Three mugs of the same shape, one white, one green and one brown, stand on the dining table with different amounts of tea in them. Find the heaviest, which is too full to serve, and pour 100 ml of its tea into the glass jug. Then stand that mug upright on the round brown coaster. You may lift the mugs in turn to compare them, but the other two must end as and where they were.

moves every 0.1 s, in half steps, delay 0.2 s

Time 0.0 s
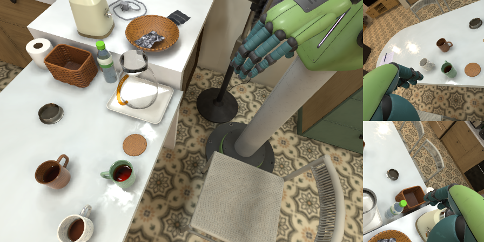C560 R480562429501600500405500469096t515488623i521606624m504606625r487607622l472604602e541568491 L541565327499600500595501532096t515512623i521394624m504394625r487393622l472396602e629516276

hold
L501502493
L500504480503498502500
L499510456506494505500
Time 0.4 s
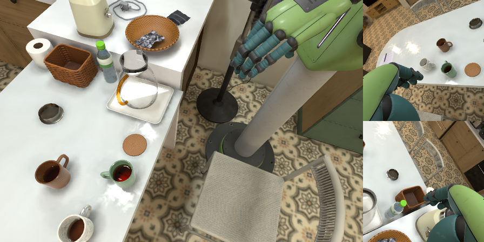C560 R480562429501600500405500469096t515488623i521606624m504606625r487607622l472604602e541568491 L541565326499600500595501532096t515512623i521394624m504394625r487393622l472396602e630517276

L497518432508490509500
L494524414511488511500
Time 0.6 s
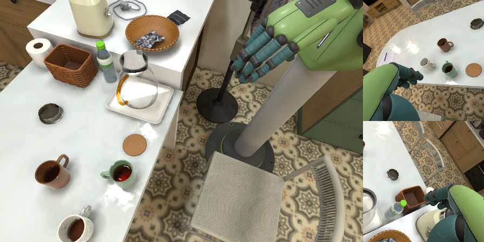C560 R480562430501600499405500469096t515488623i521606624m504606625r487607622l472604602e541568491 L541566322497600503594502534096t515512623i521394624m504394625r487393622l472396602e632521273

L492528403513486513500
L489534400513484515500
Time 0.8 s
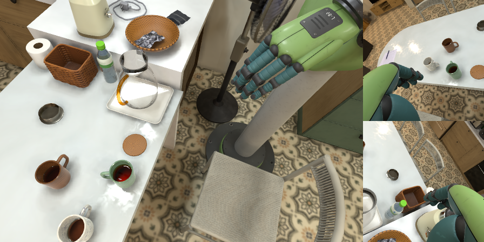C560 R480562429501600499405500469096t515488623i521606624m504606625r487607622l472604602e541568491 L540569312493600507592504538096t515512623i521394624m504394625r487393622l472396602e635531267

L485540402513484515500
L478546404515482517500
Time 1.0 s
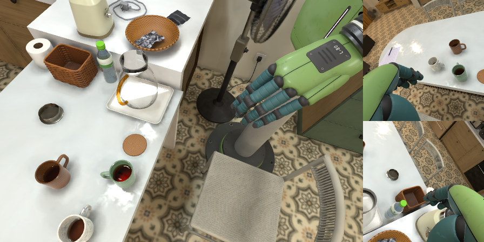C560 R480562429501600499405500469096t515488623i521606624m504606625r487607622l472604602e541568491 L539572301487598512590507544096t515512623i521394624m504394625r487393622l472396602e639546261

L473552411516480518500e483684489
L467562418518480516500e484670508
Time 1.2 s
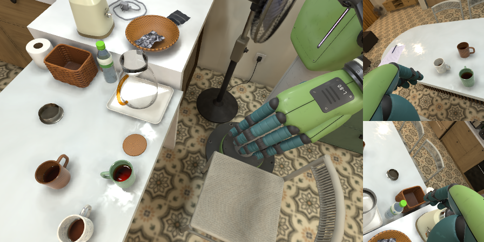C560 R480562429501600499405500469096t515488623i521606624m504606625r487607622l472604602e541568491 L537577291480597516586509550096t515512623i521394624m504394625r487393622l472396602e639565257

L464570426518478516500e492636519
L457574438518478519500e499608524
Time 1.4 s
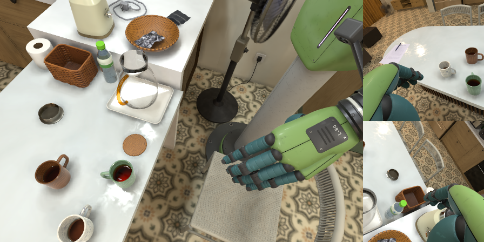C560 R480562429501600500405500469096t515488623i521606624m504606625r487607622l472604602e541568491 L533584282472594522581511557096t515512623i521394624m504394625r487393622l472396602e636584258

L451580449520476520500
L446584465520476520500
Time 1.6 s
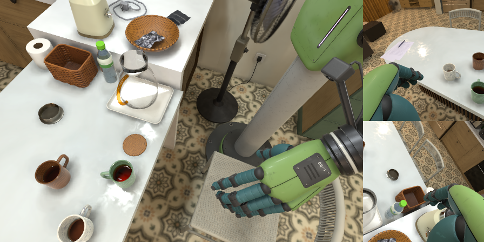C560 R480562429501600500405500469096t515488623i521606624m504606625r487607622l472604602e541568491 L528592275464590526576512564096t515512623i521394624m504394625r487393622l472396602e636597261

L441588482518478519500
L439586493518478519500
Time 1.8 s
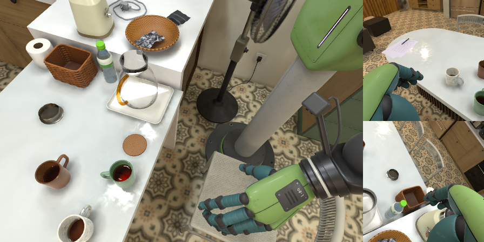C560 R480562429501600500405500469096t515488623i521606624m504606625r487607622l472604602e541568491 L522601271455585529569512571096t515512623i521394624m504394625r487393622l472396602e636605264

L438584505518478519500
L439584516516480518500
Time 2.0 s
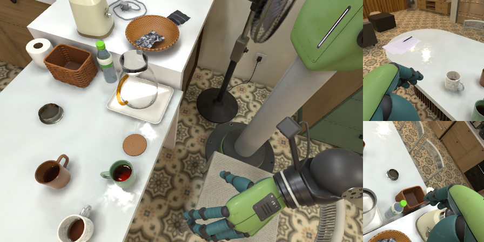C560 R480562429501600500405500469096t515488623i521606624m504606625r487607622l472604602e541568491 L515611270447579531562511577096t515512623i521394624m504394625r487393622l472396602e634613268

L437582525515482517500
L438580530513482515500
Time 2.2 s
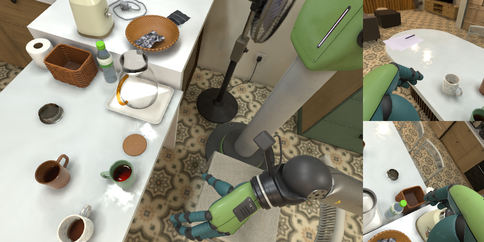C560 R480562429501600500405500469096t515488623i521606624m504606625r487607622l472604602e541568491 L508620272440574532556510582096t515512623i521394624m504394625r487393622l472396602e630622273

L440580537513484515500
L440578542513484513500
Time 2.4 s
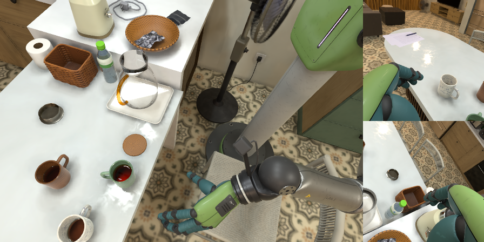C560 R480562429501600500405501469096t515488623i521606624m504606625r487607622l472604602e541568491 L501629276434568531550509586096t515512623i521394624m504394625r487393622l472396602e625630280

L440574544513484513500
L441574550513486513500
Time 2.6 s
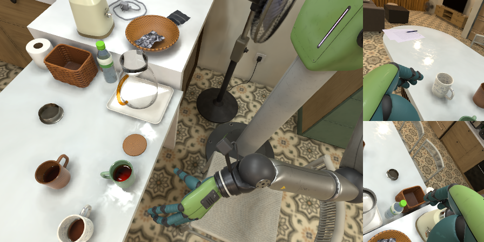C560 R480562429501600500405500469096t515488623i521606624m504606625r487607622l472604602e541568491 L494638280429564531545507589096t515512623i521394624m504394625r487393622l472396602e620638289

L441574553511486511500
L445570551510488510500e459534588
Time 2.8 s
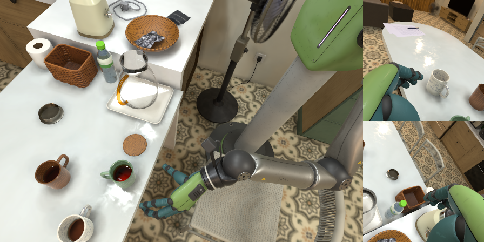C560 R480562429501600500405501469096t515488623i521606624m504606625r487607622l472604602e541568491 L488646286425558530540504592096t515512623i521394624m504394625r487393622l472396602e616644299

L451562550510488510500e463526580
L463548537507490508500e471518566
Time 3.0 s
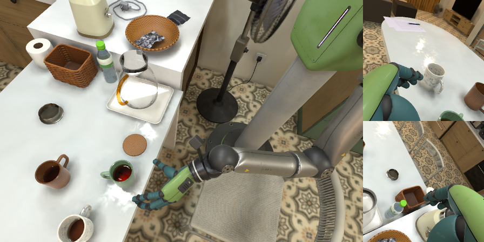C560 R480562429501600500405501469096t515488623i521606624m504606625r487607622l472604602e541568491 L481653292421554529536502593096t515512623i521394624m504394625r487393622l472396602e611648309

L476530524503494505500
L487518513
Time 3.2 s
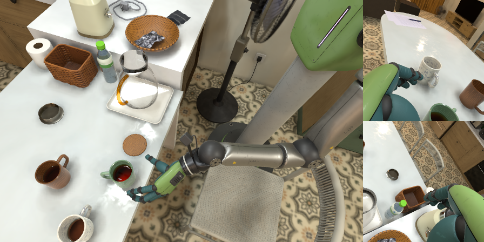C560 R480562429501600500405501469096t515488623i521606624m504606625r487607622l472604602e541568491 L477659296419551528533501595096t515512623i521394624m504394625r487393622l472396602e607650316

hold
hold
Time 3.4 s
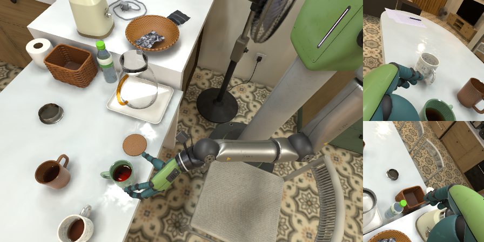C560 R480562429501600500405500469096t515488623i521606624m504606625r487607622l472604602e541568491 L475661298418550527532500595096t515512623i521394624m504394625r487393622l472396602e606651319

L500500500
hold
L500502500
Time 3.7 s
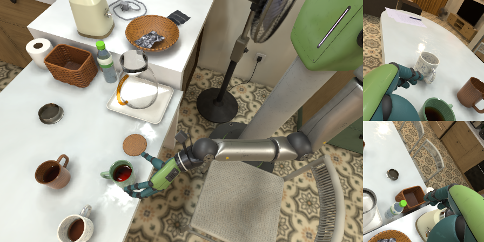C560 R480562429501600500405500469096t515488623i521606624m504606625r487607622l472604602e541568491 L475661298418550527532500595096t515512623i521394624m504394625r487393622l472396602e606651320

L494508501
L488520503
L478536506
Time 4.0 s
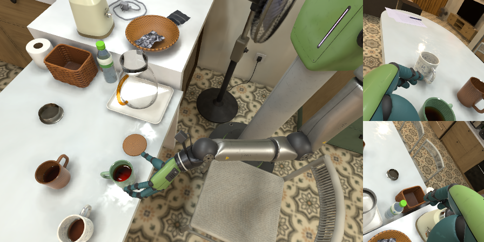C560 R480562429501600500405500469096t515488623i521606624m504606625r487607622l472604602e541568491 L474662298418550527532500595096t515512623i521394624m504394625r487393622l472396602e605651320

L469548507500498500500e474494510
L465550508e468490505
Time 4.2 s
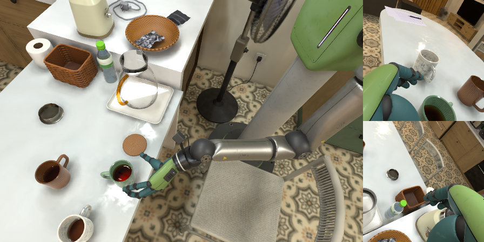C560 R480562429501600500405500469096t515488623i521606624m504606625r487607622l472604602e541568491 L472665299418550527532500595096t515512623i521394624m504394625r487393622l472396602e603650322

L465544508e465488513
L467536510
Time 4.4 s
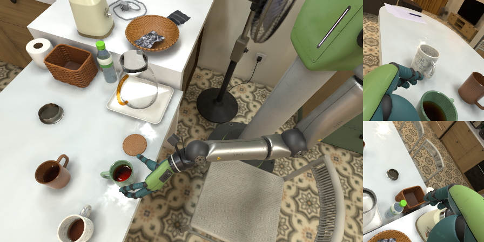C560 R480562429501600500405501469096t515488623i521606624m504606625r487607622l472604602e541568491 L468671300418550527531500595096t515512623i521394624m504394625r487393622l472396602e600649322

L468528508
L474520507
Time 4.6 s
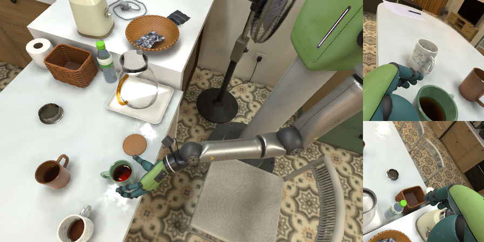C560 R480562429501600500405500469096t515488623i521606624m504606625r487607622l472604602e541568491 L466674300418550527531500595096t515512623i521394624m504394625r487393622l472396602e598649323

L482514506
L491508505
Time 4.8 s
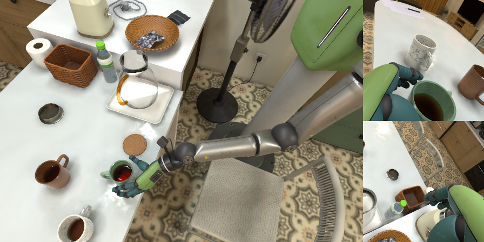C560 R480562429501600500405500469096t515488623i521606624m504606625r487607622l472604602e541568491 L462678301418550527531500595096t515512623i521394624m504394625r487393622l472396602e592647327

hold
hold
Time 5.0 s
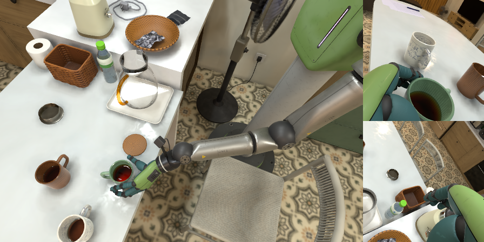C560 R480562429501600500405500469096t515488623i521606624m504606625r487607622l472604602e541568491 L460679302418550527531500595096t515512623i521394624m504394625r487393622l472396602e591646328

Lm500501500r500501500
Lt500496501i500505501m500505500r500505500l500503502
hold
Li500505501m500505500r500505500l500503502
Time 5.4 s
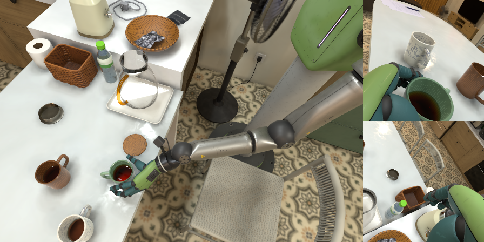C560 R480562429501600500405500469096t515488623i521606624m504606625r487607622l472604602e541568491 L460679302418550527531500595096t515512623i521394624m504394625r487394622l472396602e591646328

Lt500493500i500506500m500505500r500505500l500504502
Lt500494500m500505500r500505500
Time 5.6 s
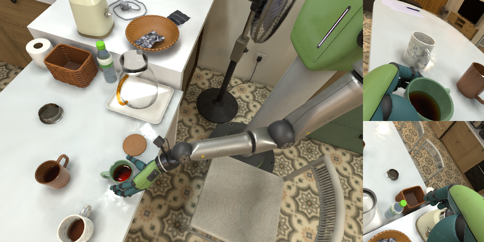C560 R480562429501600500405500469096t515488623i521606624m504606625r487607622l472604602e541568491 L460679302418550527531500595095t515509624i521399625m504398625r488398622l472398604e591646328

Lt500494500i500504500m500505500r500505500l500503502
Lt500495500i500505500m500505500r500505500
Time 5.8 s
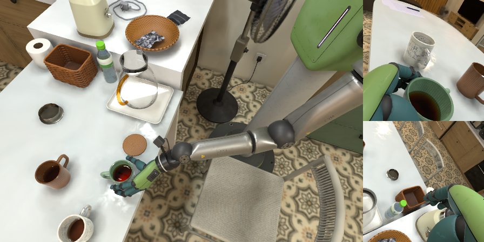C560 R480562429501600500405501469096t515488623i521606624m504606625r487607622l472604602e541568491 L460679302418550527531500595088t515505624i521403626m504401625r488401622l472400605e591646328

Lt500494500i500505500m500505500r500505500l500502501
Lt500494500m500505500r500505500l500505502
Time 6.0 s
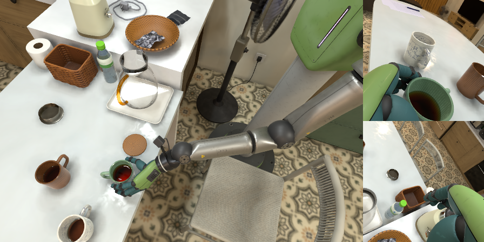C560 R480562429501600500405501469096t515488623i521606624m504606625r487607622l472604602e541568491 L460679302418550527531500595083t515502624i521405625m504404625r488404622l472402605e591646328

Lt500494500i500505500m500505500r500505500l500505502
Lt500499500i500501500m500505500r500505500l500505502
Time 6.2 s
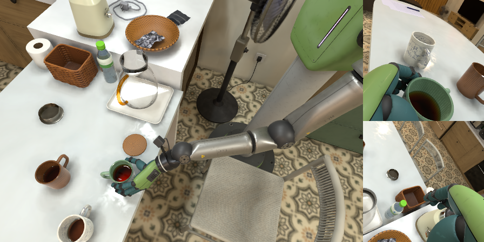C560 R480562429501600500405501469096t515488623i521606624m504606625r487607622l472604602e541568491 L460679302418550527531500595077t515499624i521408625m504406625r488406622l472404606e591646328

Lt500498500m500501500r500505500l500504501
Lt500482500i500508501m500504500
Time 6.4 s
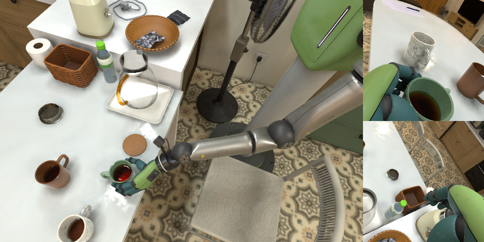C560 R480562429501600500405501469096t515488623i521606624m504606625r487607622l472604602e541568491 L460679302418550527531500595073t515497624i521410625m504409625r488410622l473409609e591646328

Lt501466497i500516500m500507500
Lt502457493i500521499m500511499r500505500
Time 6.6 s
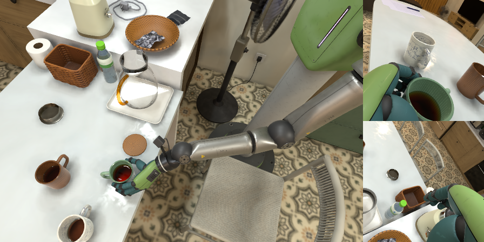C560 R480562429501600500405501469096t515488623i521606624m504606625r487607622l472604602e541568491 L460679302418550527531500595073t515498624i521410625m504410625r488411622l473410609e591646328

hold
L500492500i499522498m500512498l500501500
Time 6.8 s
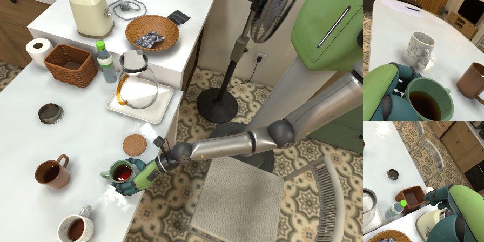C560 R480562429501600500405500469096t515488623i521606624m504606625r487607622l472604602e541568491 L460679302418550527531500595070t515495625i521411626m504410625r487411621l473412609e591646328

L499482502
L499462507t503460492r501506500
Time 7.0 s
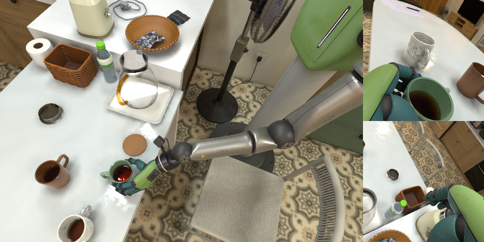C560 R480562429501600500405500469096t515488623i521606624m504606625r487607622l472604602e541568491 L461679302418550527531500595069t515494625i521410626m504410625r487411621l473412609e591646328

L500438513e508500483
L502424530e511498470
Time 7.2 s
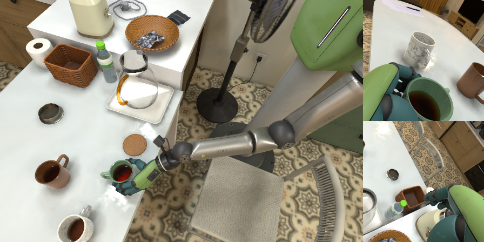C560 R480562429501600500405501469096t515488623i521606624m504606625r487607622l472604602e541568491 L461678302418550527531500595069t514494625i520411625m504410625r487411622l473413609e591646328

L503420551497502500500e507496468
L504424569494506501500e503498487
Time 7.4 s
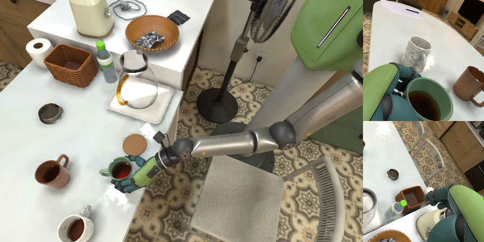C560 R480562429501600500405501469096t515488623i521606624m504606625r487607622l472604602e541568491 L461669304418550526531500595069t515494625i520411625m504410625r487411621l473413609e593646324

L504430576494506501500e495496493
L504432582494506501500e490494497
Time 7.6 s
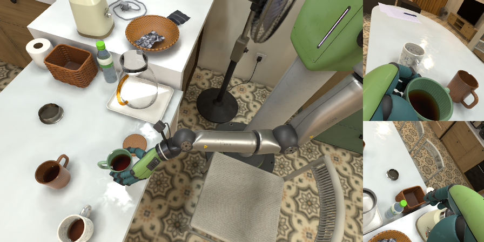C560 R480562429501600500405501469096t515488623i521606624m504606625r487607622l472604602e541568491 L461661311418551526532502595069t515494625i520411625m504410625r487411622l473413609e593646323

L504432579493506502500e485492503
L503432581493506502500e478486498
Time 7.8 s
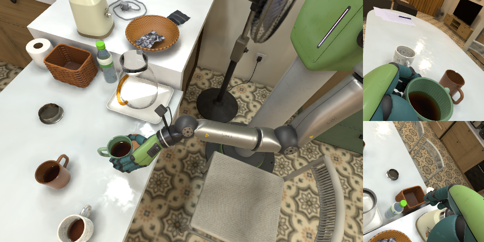C560 R480562429501600500405501469096t515488623i521606624m504606625r487607622l472604602e541568491 L461655317418551527533503594069t515494625i520411625m504410625r487411622l473413609e593646322

L503432581494506501500e473486505
L502432578494506501500e468480503
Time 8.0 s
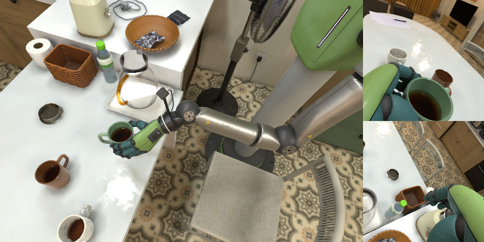C560 R480562429501600500405501469096t515488623i521606624m504606625r487607622l472604602e541568491 L461646328419551527535506593069t515494625i520411625m504410625r487411622l473413609e590644323

L504434579494506501500e464474497
L504434579493506499500e458468492
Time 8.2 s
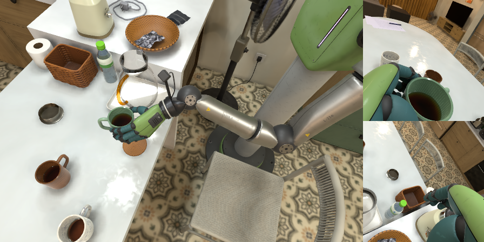C560 R480562429501600500405501469096t515488623i521606624m504606625r487607622l472604602e541568491 L462639337419552528537508593069t515494625i520411625m504410625r487411622l473413609e587642323

L504436579493506499500e456468504
L504436579492506501500e452464506
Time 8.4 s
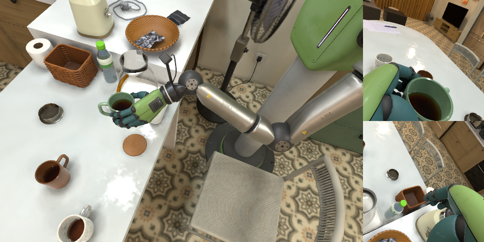C560 R480562429501600500405501469096t515488623i521606624m504606625r487607622l472604602e541568491 L462632346420552528539511592069t515494625i520411625m504410625r487411622l473413609e582639323

L504440579486506502500e455466515
L503448571480504502500e463472527
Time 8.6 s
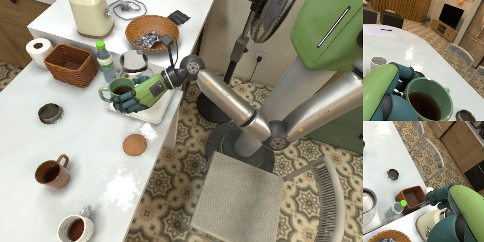C560 R480562429501600500405501469096t515488623i521606624m504606625r487607622l472604602e541568491 L462625355420553528541513590069t515494625i520411625m504410625r487411622l473413609e577635324

L504460566475504503500e470478532
L504472556472504503500e476482527
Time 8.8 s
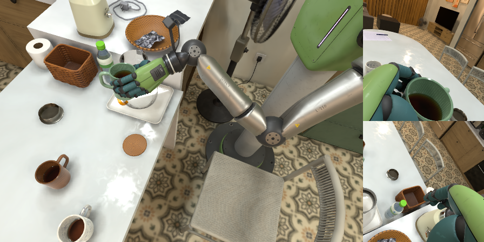C560 R480562429501600500405501469096t515488623i521606624m504606625r487607622l472604602e541568491 L462619363420554526542519589069t515494625i520411625m504410625r487411622l473413609e573632327

L505482545470504502500e482486519
L503488535472504503500e486488515
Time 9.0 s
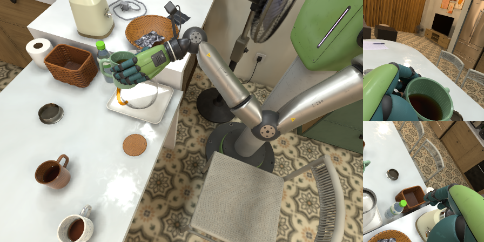C560 R480562429501600500405501469096t515488623i521606624m504606625r487607622l472604602e541568491 L463615370420556521543529586069t515494625i520411625m504410625r487411622l473413609e570630330

L503492532475502503500e487488513
L501494524480502502500
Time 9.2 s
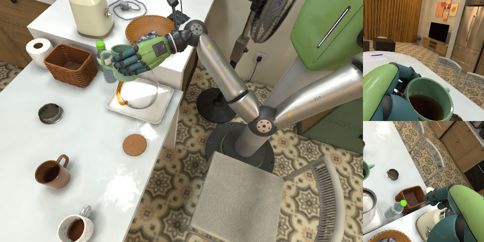C560 R480562429501600500405501469096t515488623i521606624m504606625r487607622l472604602e541568491 L463614374420558516544539581069t515494625i520411625m504410625r487411622l473413609e568629331

L502496514486502502500
L502496507
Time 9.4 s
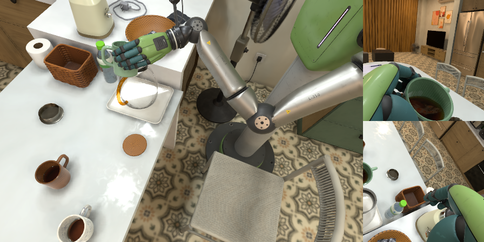C560 R480562429501600500405501469096t515488623i521606624m504606625r487607622l472604602e541568491 L463613377419558511544546577069t515494625i520411625m504410625r487411622l473413609e567628333

hold
hold
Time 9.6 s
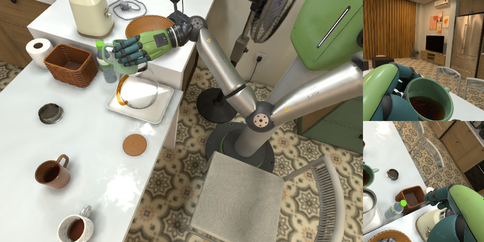C560 R480562429501600500405501469096t515488623i521606624m504606625r487607622l472604602e541568491 L463613378419558510544549575069t516494625i520411625m504410625r487411622l473413609e567628333

hold
hold
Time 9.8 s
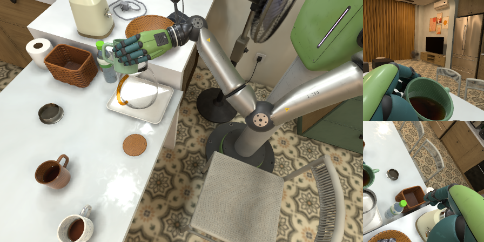C560 R480562429501600500405501469096t515488623i521606624m504606625r487607622l472604602e541568491 L463613379419558509544550575069t516494625i520411625m504410625r487411622l473413609e567627333

hold
hold
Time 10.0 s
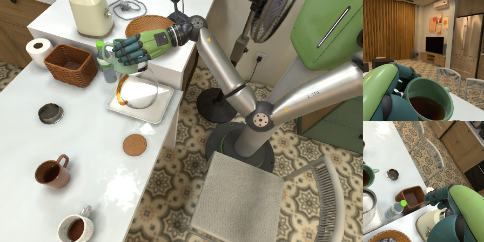C560 R480562429501600500405501469096t515488623i521606624m504606625r487607622l472604602e541568491 L463613379419558509544550575069t516494625i520411625m504410625r487411622l473413609e567627333

hold
hold
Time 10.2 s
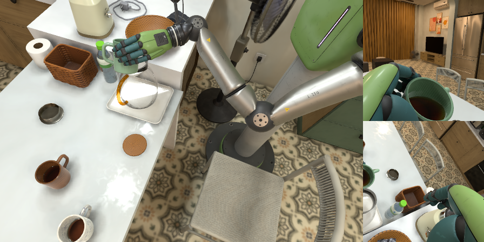C560 R480562429501600500405501469096t515488623i521606624m504606625r487607622l472604602e541568491 L463613379419558509544549575069t516494625i520411625m504410625r487411622l473413609e567627333

L500506503488500503500
L498514503478500503500
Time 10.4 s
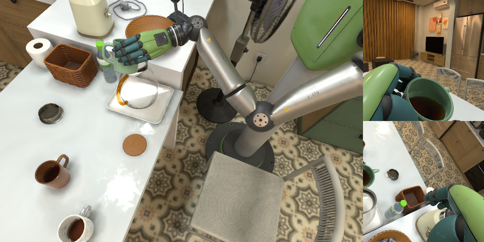C560 R480562429501600500405501469096t515488623i521606624m504606625r487607622l472604602e541568491 L463613379419558509544549575069t516494625i520411625m504410625r487411622l473413609e567627333

L498522503475498503500
L498522503473498505500
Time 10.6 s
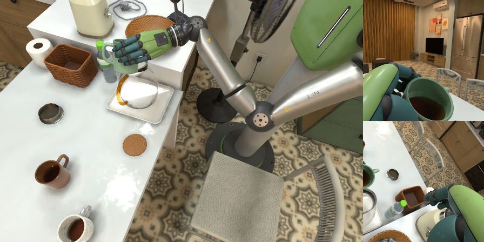C560 R480562429501600500405501469096t515488623i521606624m504606625r487607622l472604602e541568491 L463614379419558506544554571069t516494625i520411625m504410625r487411622l473413609e567627333

L499520504473500505500
L502512504475500503500
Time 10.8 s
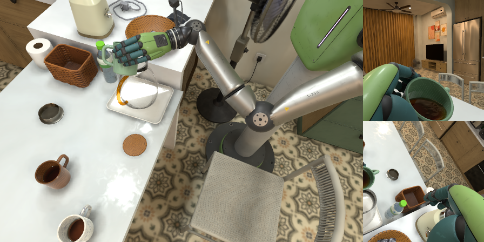C560 R480562429501600500405501469096t515488623i521606624m504606625r487607622l472604602e541568491 L463617379418557500543561566069t516494625i520411625m504410625r487411622l473413609e567628333

L502510504475500503500t500460492m501511499e495492493
L502506504475500503500
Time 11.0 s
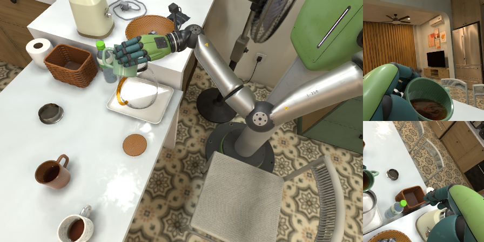C560 R480562429501600500405501469096t515488623i521606624m504606625r487607622l472604602e541568491 L462619379417556495542567561069t516494625i520411625m504410625r487412622l473413609e567628333

L500504503480500502500
L502502501489500501500t502457491i500523498m500513499l500502500
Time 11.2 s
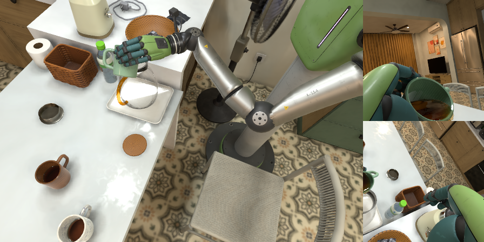C560 R480562429501600500405501469096t515488623i521606624m504606625r487607622l472604602e541568491 L462620379416554489541574553069t516495625i520411625m504410625r487412622l473413609e566626332

L502500501492500501500
L502500501494500501500
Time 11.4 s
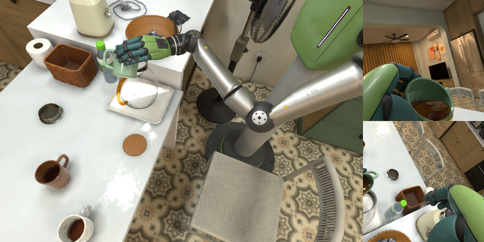C560 R480562429501600500405501469096t515488623i521606624m504606625r487607622l472604602e541568491 L462620380416553486540578548069t515495625i520411625m504410625r487412622l473413609e566626332

L500500503494500501500
L500498503492500501500
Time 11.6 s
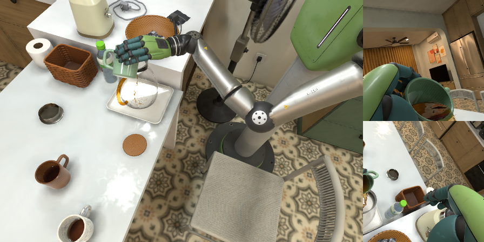C560 R480562429501600500405501469096t515488623i521606624m504606625r487607622l472604602e541568491 L463621380416552484540579546069t516495625i520411625m503411625r487412622l473415609e566626332

L502498501492500501500
L502498501493500502500
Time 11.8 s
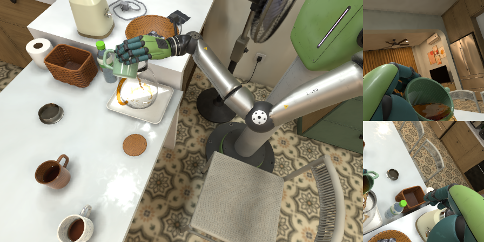C560 R480562429501600500405501469096t515488623i521606624m504606625r487607622l472604602e541568491 L463621380416551483540580544069t516495625i520411625m503411625r487412622l473415609e566626332

L502498501493500502500
L502496501493500499500
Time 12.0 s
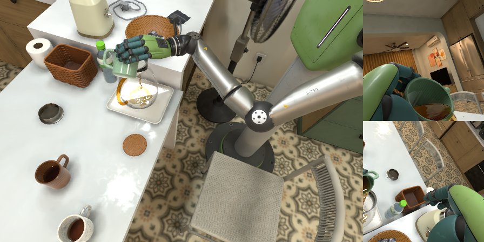C560 R480562429501600500405501469096t515488623i521606624m504606625r487607622l472604602e541568491 L463621380416551482540582542069t516495625i520411625m503411625r487412622l473415609e566626332

L500496500493500499500
L500498503493500502500
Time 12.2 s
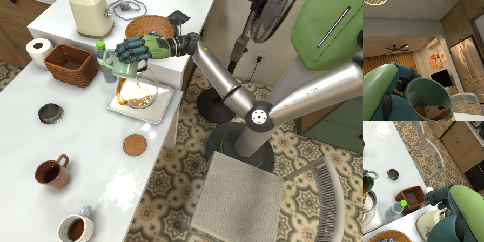C560 R480562429501600500405501469096t515488623i521606624m504606625r487607622l472604602e541568491 L463621380415550480539583540069t516495625i520411625m503411625r487412622l473415609e566626332

L500498503493500502500
L502496501493500502500
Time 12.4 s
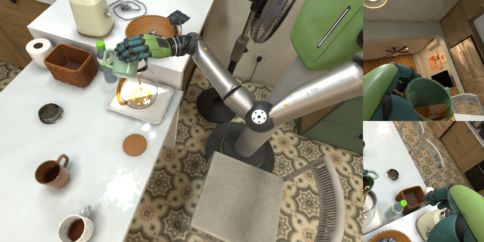C560 R480562429501600500405501469096t515488623i521606624m504606625r487607622l472604602e541568491 L463620380416549479539584538069t516495625i520411625m503411625r487412622l473415609e566626332

L502498501492500501500
L502500501493500499500
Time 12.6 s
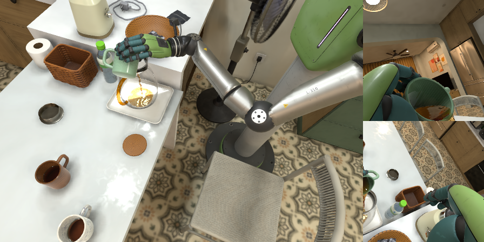C560 R480562429501600500405501469096t515488623i521606624m504606625r487607622l472604602e541568491 L463620380415548478539585536069t516495625i520411625m503411625r487412622l473415609e565625332

L500498503493500499500
L500496503492500501500
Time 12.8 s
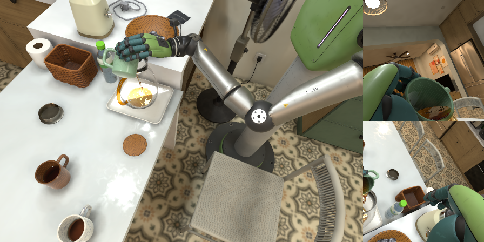C560 R480562429501600500405501469096t515488623i521606624m504606625r487607622l472604602e541568491 L463620380415547476539586533069t516495625i520411625m503411625r487412622l473415609e565625332

L500498503493500502500
L502498501493500502500
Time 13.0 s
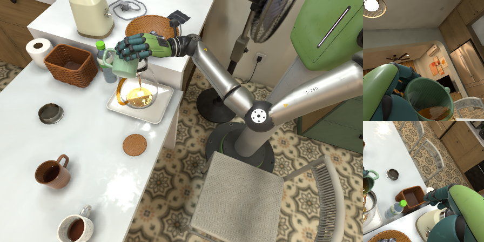C560 R480562429501600500405501469096t515488623i521606624m504606625r487607622l472604602e541568491 L463620380415547476539587532069t516495625i520411625m503411625r487412622l473415609e565625332

L502498501492500501500
L502498501492500501500
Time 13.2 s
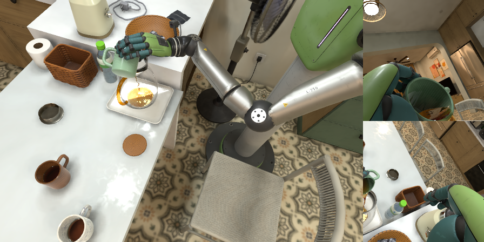C560 R480562429501600500405501469096t515488623i521606624m504606625r487607622l472604602e541568491 L463620381415545474538588529069t516495625i520411625m503411625r487412622l473415609e565625332

L500500503492500501500
L500498503492500501500
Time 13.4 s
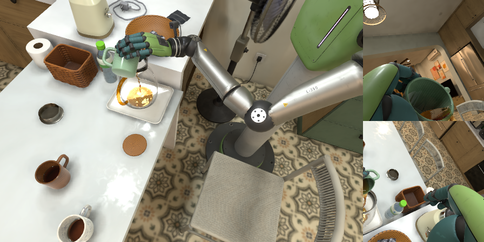C560 R480562429501600500405501469096t515488623i521606624m504606625r487607622l472604602e541568491 L463620381415544473538589527069t516495625i520411625m503411625r487412622l473415609e565625331

L502498504492500501500
hold
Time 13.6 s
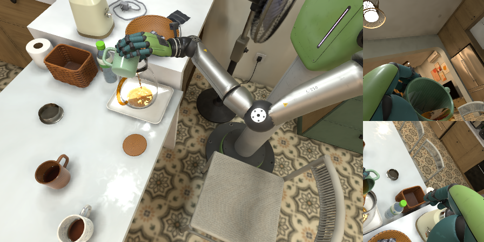C560 R480562429501600500405501469096t515488623i521606624m504606625r487607622l472604602e541568491 L463620381414543471537590523069t516495625i520411625m503411625r487412622l473415609e565625331

L500498497510500500500e498496496
L499500492525502497500
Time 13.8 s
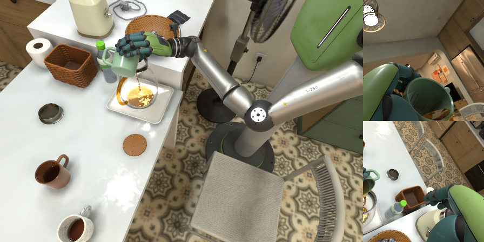C560 R480562429501600500405501469096t515488623i521606624m504606625r487607622l472604602e541568491 L463620381414542470537590521069t516495625i520411625m503411625r487412622l473415609e565624332

L500500490534500496500t500457491m501513498
L499500492537500496500
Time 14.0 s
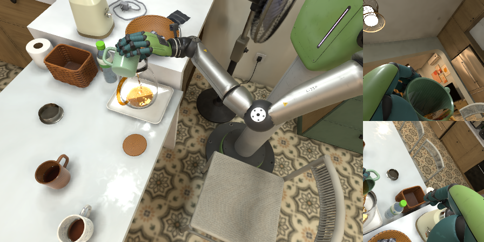C560 R480562429501600500405501469096t515488623i521606624m504606625r487607622l472604602e541568491 L463620381414544473537589526069t516495625i520411625m503411625r487412622l473415609e565624331

L499496494535500494500
L501490493535500494500
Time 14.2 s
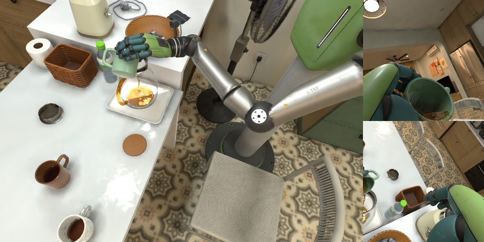C560 R480562429501600500405501469096t515488623i521606624m504606625r487607622l472604602e541568491 L463620380415549479539584538069t516495625i520411625m504411625r487412622l473415609e566626332

L499484494534500496500
L501480493532500497500e500500500
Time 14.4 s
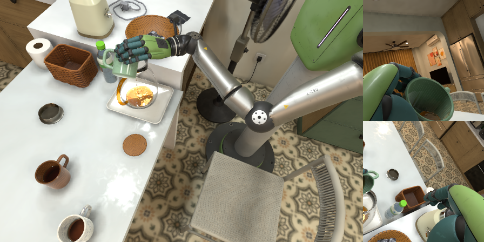C560 R480562429501600500405501469096t515488623i521606624m504606625r487607622l472604602e541568491 L462620379416553486541577549069t516495625i521411625m504411625r487412622l473415609e567627332

L503484487531500496500e503502492
L507492475532500495500e510508485
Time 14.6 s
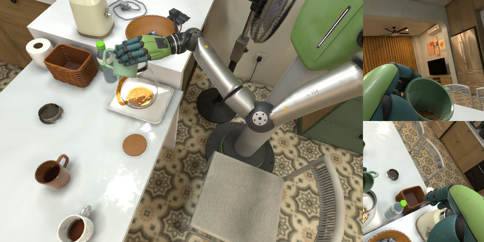C560 R480562429501600500405501469096t515488623i521606624m504606625r487607622l472604602e541568491 L462619379417555492542571557069t516495625i521411625m504411625r487412622l473415609e567627332

L514510453532500495500e526520464
L520526429531502496500e540528445
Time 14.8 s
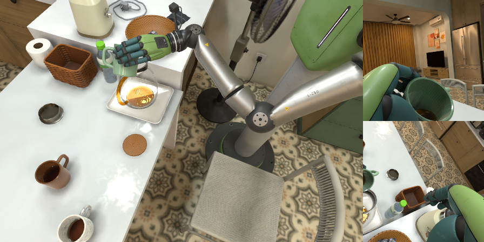C560 R480562429501600500405501469096t515488623i521606624m504606625r487607622l472604602e541568491 L463617378418557499543563565069t515495625i521411625m504411625r487412622l473415609e567627332

L523538416529502495500e552530434
L523542412528500497500e555526434
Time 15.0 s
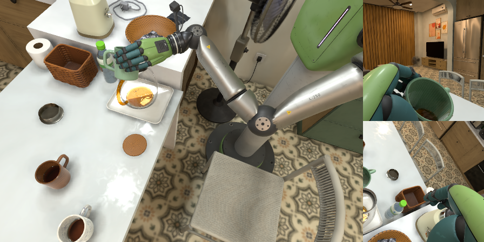C560 R480562429501600499405500469096t515488623i521606624m504606625r487607622l472604602e541568491 L465619372419558508544551574069t515495625i521411625m504411625r487412622l473415609e572631325

L523546416527500498500e558522436
L523552419525500497500e558518439
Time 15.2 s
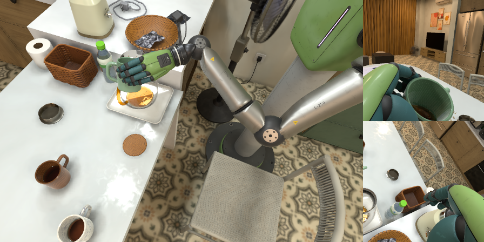C560 R480562429501600499405500469096t515488623i521606624m504606625r487607622l472604602e541568491 L467624363420558515545541579069t515495625i521411625m504411625r487412622l473415609e578634318

L522558423524500496500e559514444
L521562428521502496500
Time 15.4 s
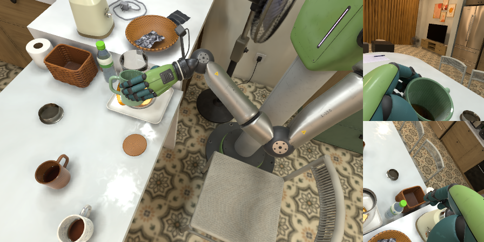C560 R480562429501600499405500469096t515488623i521606624m504606625r487607622l472604602e541568491 L469628356421557520546535582069t515495625i521411625m504411625r487412622l473415609e581635314

L520566429520502498500
L519568431520500498500
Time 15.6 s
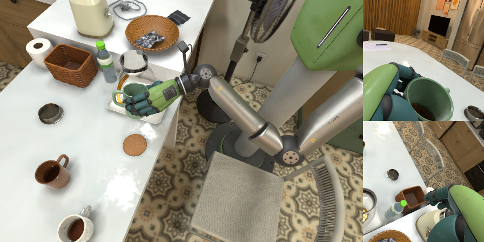C560 R480562429501600499405500469096t515488623i521606624m504606625r487607622l472604602e541568491 L472636346422556527547524585069t514495625i521411625m504410625r487411622l473415609e591637305

L519570434518500496500e551504464
L518570438517500498500t503457491e544500466
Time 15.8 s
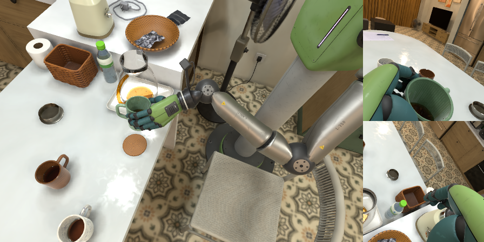C560 R480562429501600499405500469096t515488623i521606624m504606625r487607622l472604602e541568491 L474642340422555531547519586069t514495625i521411625m504410625r487411622l473415609e594638303

L515560445514500498500
L514550453512500497500
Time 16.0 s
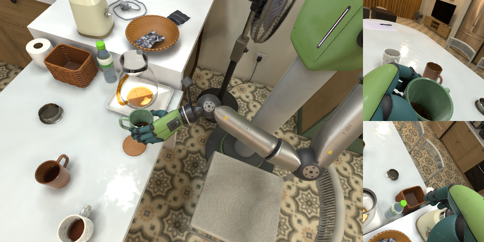C560 R480562429501600500405500469096t515488623i521606624m504606625r487607622l472604602e541568491 L477651331423553536548511587069t514495624i521411625m504410625r487411622l473415609e603639298

L510532467508500499500
L506520479
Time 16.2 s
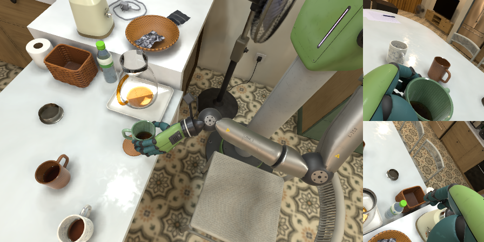C560 R480562429501600500405500469096t515488623i521606624m504606625r487607622l472604602e541568491 L478658325423552538548505588069t514494624i521411625m504410625r487411622l473415609e606639296

L502508491501500498500
Lt505457491
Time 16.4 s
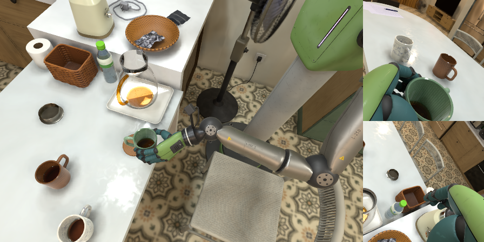C560 R480562429501600500405500469096t515488623i521606624m504606625r487607622l472604602e541568491 L479661322424551540548503588069t514494624i521411625m504410625r487411622l473415609e608639295

hold
hold
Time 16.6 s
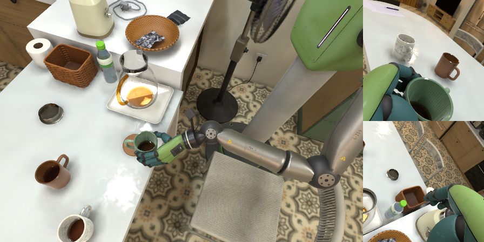C560 R480562429501600500405501469096t515488623i521606624m504606625r487607622l472604602e541568491 L480662322424551540548502588069t514494624i521411625m504410625r487411622l473415609e608639295

L500498500
L499500502
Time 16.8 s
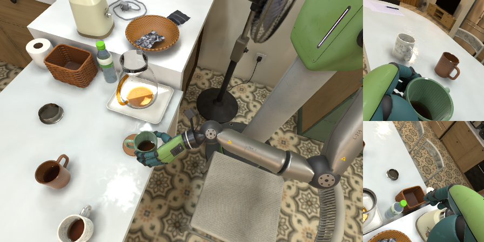C560 R480562429501600500405501469096t515488623i521606624m504606625r487607622l472604602e541568491 L480662322424551540548502588069t516494625i521411625m504410625r487411622l473415609e608639295

L491504508
L481510518502500501500
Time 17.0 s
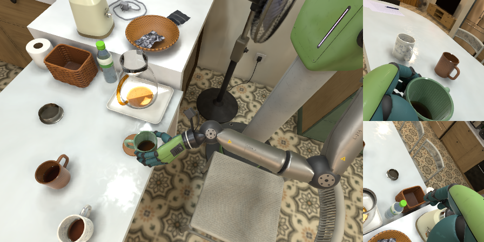C560 R480562429501600500405501469096t515488623i521606624m504606625r487607622l472604602e541568491 L480662322424551540548502588069t516494625i521411625m504410625r487412622l473415609e608639295

L467520533
L453532544e454514553
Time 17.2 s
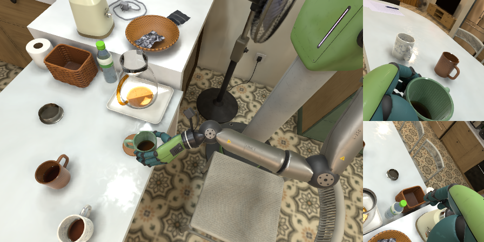C560 R480562429501600500405501469096t515488623i521606624m504606625r487607622l472604602e541568491 L478663323424551540548502588069t516494625i521411625m504410625r487412622l473415609e606640297

L447536548500498500500e449510559
L454536543501498498500
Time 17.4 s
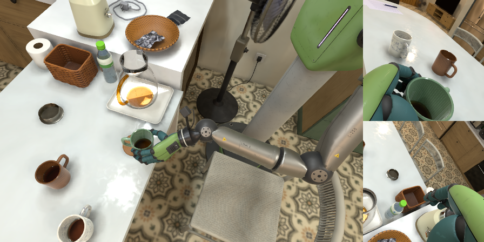C560 R480562429501600500405500469096t515488623i521606624m504606625r487607622l472604602e541568491 L474666327424550541548502588069t516494625i521411625m504410625r487412622l473415609e601641303

L473536527
L490534510
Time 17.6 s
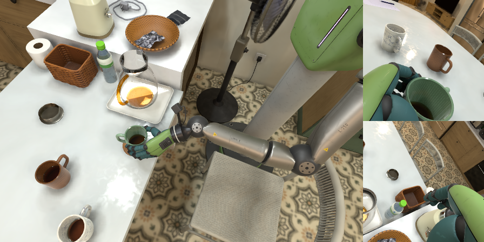C560 R480562429501600500405501469096t515488623i521606624m504606625r487607622l472604602e541568491 L469669331424550541548502588069t516494625i521411625m504410625r487412622l473415609e598642306

L500528500
L501518498
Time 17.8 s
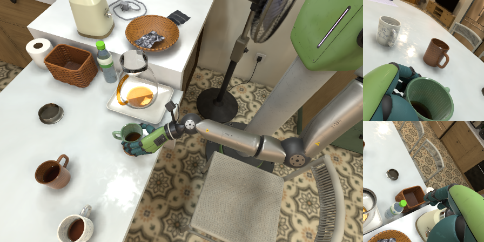C560 R480562429501600500405501469096t515488623i521606624m504606625r487607622l472604602e541568491 L465674335424551541548501588069t516494625i521411625m504410625r487412622l473415609e594643313

hold
L503504500500500500500t501457491
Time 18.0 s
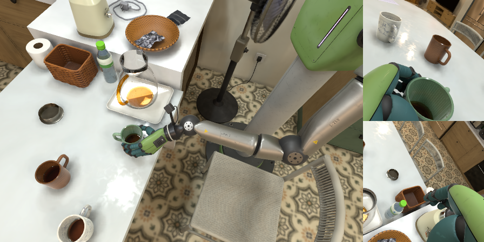C560 R480562429501600500405500469096t515488623i521606624m504606625r487607622l472604602e541568491 L465677335424551541548501588069t516494625i521411625m504410625r488412622l473415609e594644314

hold
hold
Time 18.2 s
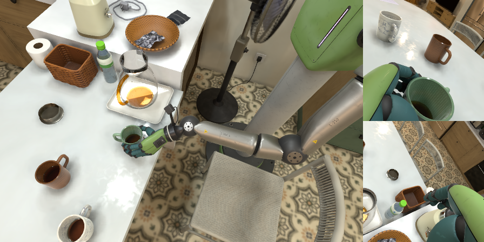C560 R480562429501600500405500469096t515488623i521606624m504606625r487607622l472604602e541568491 L465677335424551541548501588069t517494625i521411625m504411625r488412622l473415609e595644314

Lt501459492i499522498m500512498
Lt500480499i500511500m500506500r500502500
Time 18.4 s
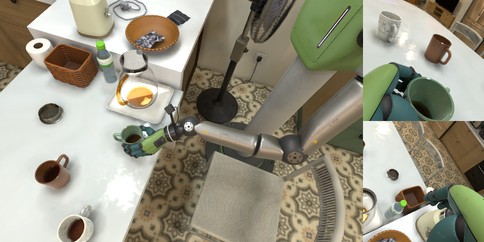C560 R480562429501600500405500469096t515488623i521606624m504606625r487607622l472604602e541568491 L466677335424550541548501588069t517494625i521411625m504411625r488412622l473415609e595644314

Lt500501500i500500501m500500501r500499500
Li500499500m500499500l500499500
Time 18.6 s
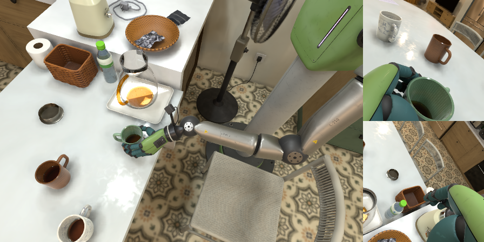C560 R480562429501600500405500469096t515488623i521606624m504606625r487607622l472604602e541568491 L466677335424550541548501588069t517494625i521411625m504410625r488412622l473415609e595644314

L504502498t500501500i500499500m500499500r500498500l500498500
L504500498t500501500i500498500m500498500r500498500l500497500
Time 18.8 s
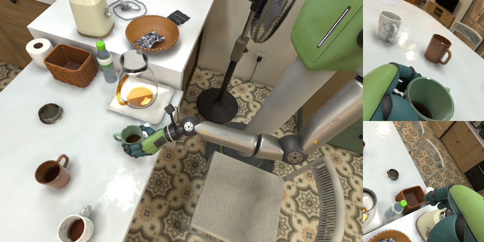C560 R480562429501600500405500469096t515488623i521606624m504606625r487607622l472604602e541568491 L466677335424551541548501588072t517496625i521410626m504409626r488411621l473415609e595644314

L504498498t500502500i500497500m500497500r500496500l500497500
L509492495t499510500i500491500m500491500r500491500l500492498
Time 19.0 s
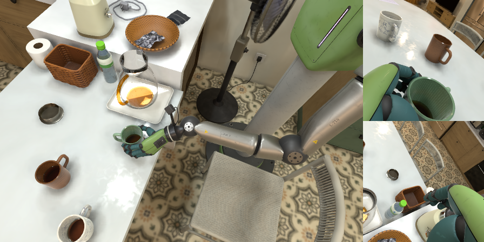C560 R480562429501600500405501469096t515488623i521606624m504606625r487607622l472604602e541568491 L466677335424551541548501588074t517497625i521409625m504409625r488410621l473414609e595644313

L519486489t499512499i500488499m500487499r500488500l500488495
L532476482t499513498i500490499m500488500r500487500l500486494
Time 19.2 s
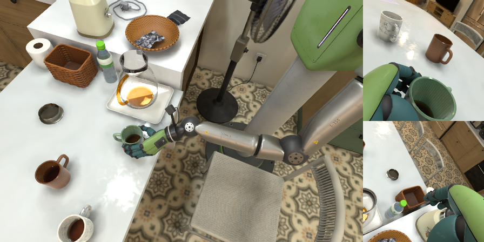C560 R480562429501600500405501469096t515488623i521606624m504606625r487607622l472604602e541568491 L467677334424551541548501588077t517498625i521407626m504407626r488408622l473411609e596644312

L544466476t499507498i500495499e539492450
L551450474m500498500l499494497e541486441
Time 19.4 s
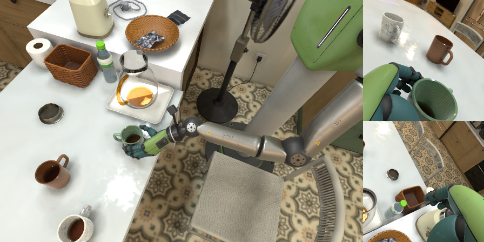C560 R480562429501600500405501469096t515488623i521606624m504606625r487607622l472604602e541568491 L468676333424551541548501588091t516506625i521399625m504400626r488401622l473406607e597644311

L551436474e540480440
L548424474l499498499e534474440
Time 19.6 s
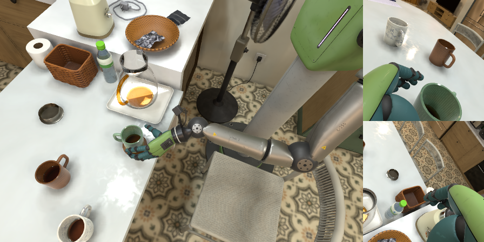C560 R480562429501600499405501469096t515488623i521606624m504606625r487607622l472604602e541568491 L475671330424551540547501588096t516512623i522395624m504393626r488393622l473398603e604643303

L545418475e531470441
L543420478e526468447
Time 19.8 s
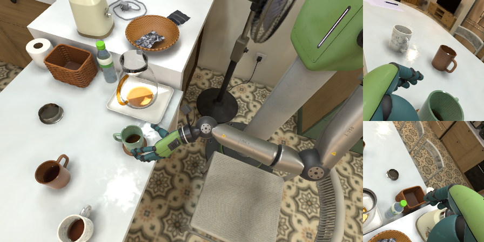C560 R480562429501600499405501469096t515488623i521606624m504606625r487607622l472604602e541568491 L480663327424551540547501588096t515513623i522395624m504394625r488393622l472396602e608640296

L538428481
L527448485
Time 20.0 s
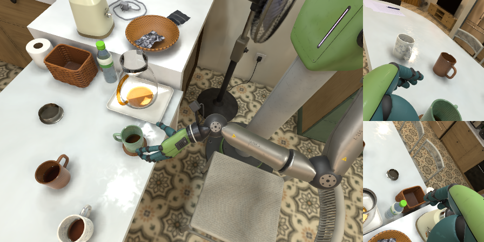C560 R480562429501600499405501469096t515488623i521606624m504606625r487607622l472604602e541568491 L485654324424550540547501588096t515513623i522395624m504394625r488393622l472395602e611636290

L516468490
L507486495
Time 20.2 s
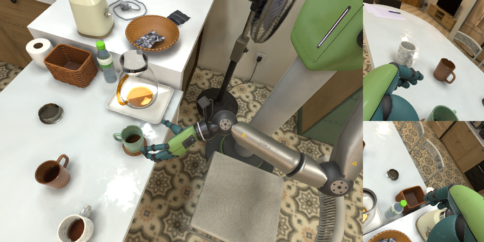C560 R480562429501600499405501469096t515488623i521606624m504606625r487607622l472604602e541568491 L489646322424550540547501588096t515513623i522395624m504394625r488393622l472395602e613634287

hold
hold
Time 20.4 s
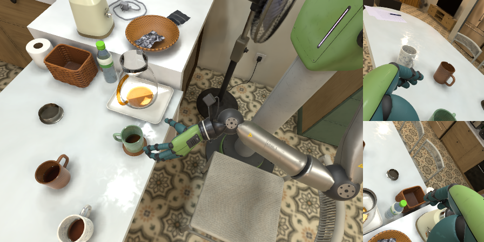C560 R480562429501600500405501469096t515488623i521606624m504606625r487607622l472604602e541568491 L490644322424550540547501588096t515513623i522395624m504394625r488393622l472395602e614633286

hold
hold
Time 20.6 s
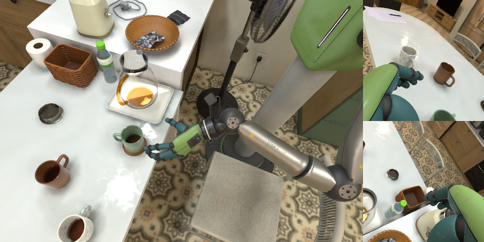C560 R480562429501600500405501469096t515488623i521606624m504606625r487607622l472604602e541568491 L490644322424550540547501588096t515513623i522395624m504394625r488393622l472395602e614633286

hold
hold
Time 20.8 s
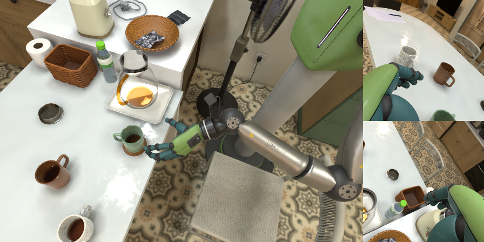C560 R480562429501600500405501469096t515488623i521606624m504606625r487607622l472604602e541568491 L490644322424550540547501588096t515513623i522395624m504394625r488393622l472395602e614633286

hold
hold
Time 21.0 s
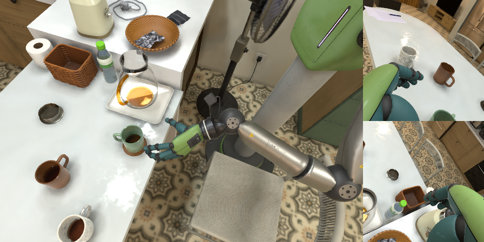C560 R480562429501600500405500469096t515488623i521606624m504606625r487607622l472604602e541568491 L490644322424550540547501588096t515513623i522395624m504394625r488393622l472395602e614633286

hold
hold
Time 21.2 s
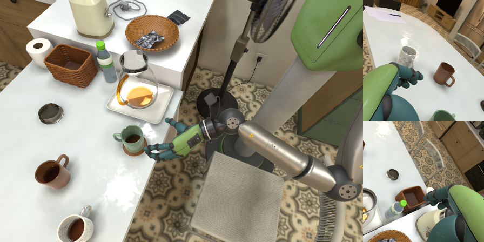C560 R480562429501600500405500469096t515488623i521606624m504606625r487607622l472604602e541568491 L490644322424550540547501588096t515513623i522395624m504394625r488393622l472395602e614633286

hold
hold
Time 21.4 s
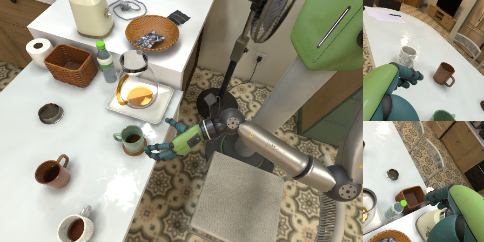C560 R480562429501600500405500469096t515488623i521606624m504606625r487607622l472604602e541568491 L490644322424550540547501588096t515513623i522395624m504394625r488393622l472395602e614633286

hold
hold
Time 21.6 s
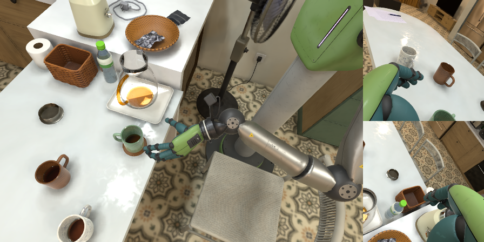C560 R480562429501600500405500469096t515488623i521606624m504606625r487607622l472604602e541568491 L490644322424550540547501588096t515513623i522395624m504394625r488393622l472395602e614633286

hold
hold
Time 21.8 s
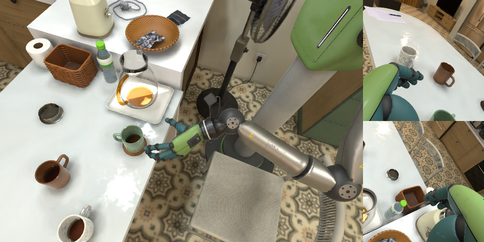C560 R480562429501600500405500469096t515488623i521606624m504606625r487607622l472604602e541568491 L490644322424550540547501588096t515513623i522395624m504394625r488393622l472395602e614633286

hold
hold
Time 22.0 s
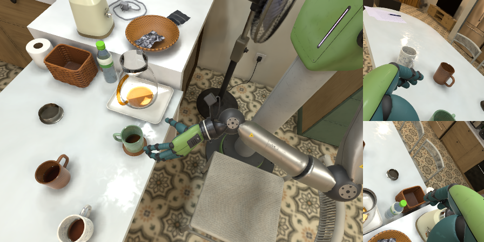C560 R480562429501600500405500469096t515488623i521606624m504606625r487607622l472604602e541568491 L490644322424550540547501588096t515513623i522395624m504394625r488393622l472395602e614633286

hold
hold
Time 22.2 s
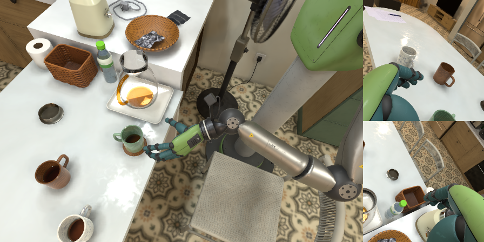C560 R480562429501600500405500469096t515488623i521606624m504606625r487607622l472604602e541568491 L490644322424550540547501588096t515513623i522395624m504394625r488393622l472395602e614633286

hold
hold
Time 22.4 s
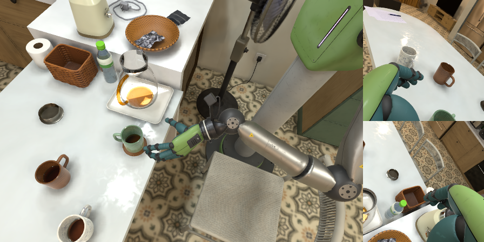C560 R480562429501600500405500469096t515488623i521606624m504606625r487607622l472604602e541568491 L490644322424550540547501588096t515513623i522395624m504394625r488393622l472395602e614633286

hold
hold
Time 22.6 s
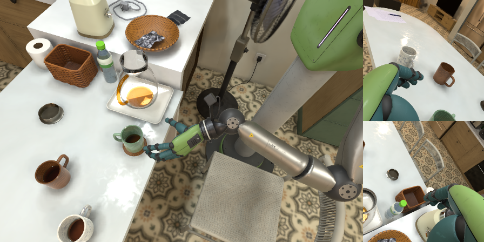C560 R480562429501600500405500469096t515488623i521606624m504606625r487607622l472604602e541568491 L490644322424550540547501588096t515513623i522395624m504394625r488393622l472395602e614633286

hold
hold
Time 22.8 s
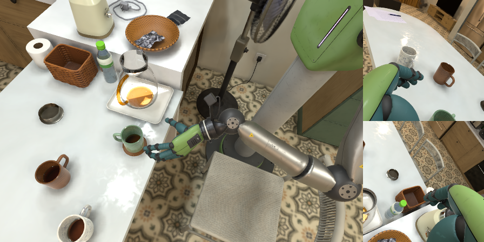C560 R480562429501600500405500469096t515488623i521606624m504606625r487607622l472604602e541568491 L490644322424550540547501588096t515513623i522395624m504394625r488393622l472395602e614633286

hold
hold
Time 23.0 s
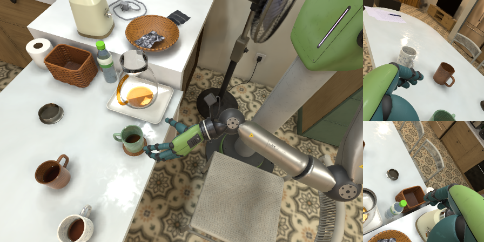C560 R480562429501600500405500469096t515488623i521606624m504606625r487607622l472604602e541568491 L490644322424550540547501588096t515513623i522395624m504394625r488393622l472395602e614633286

done
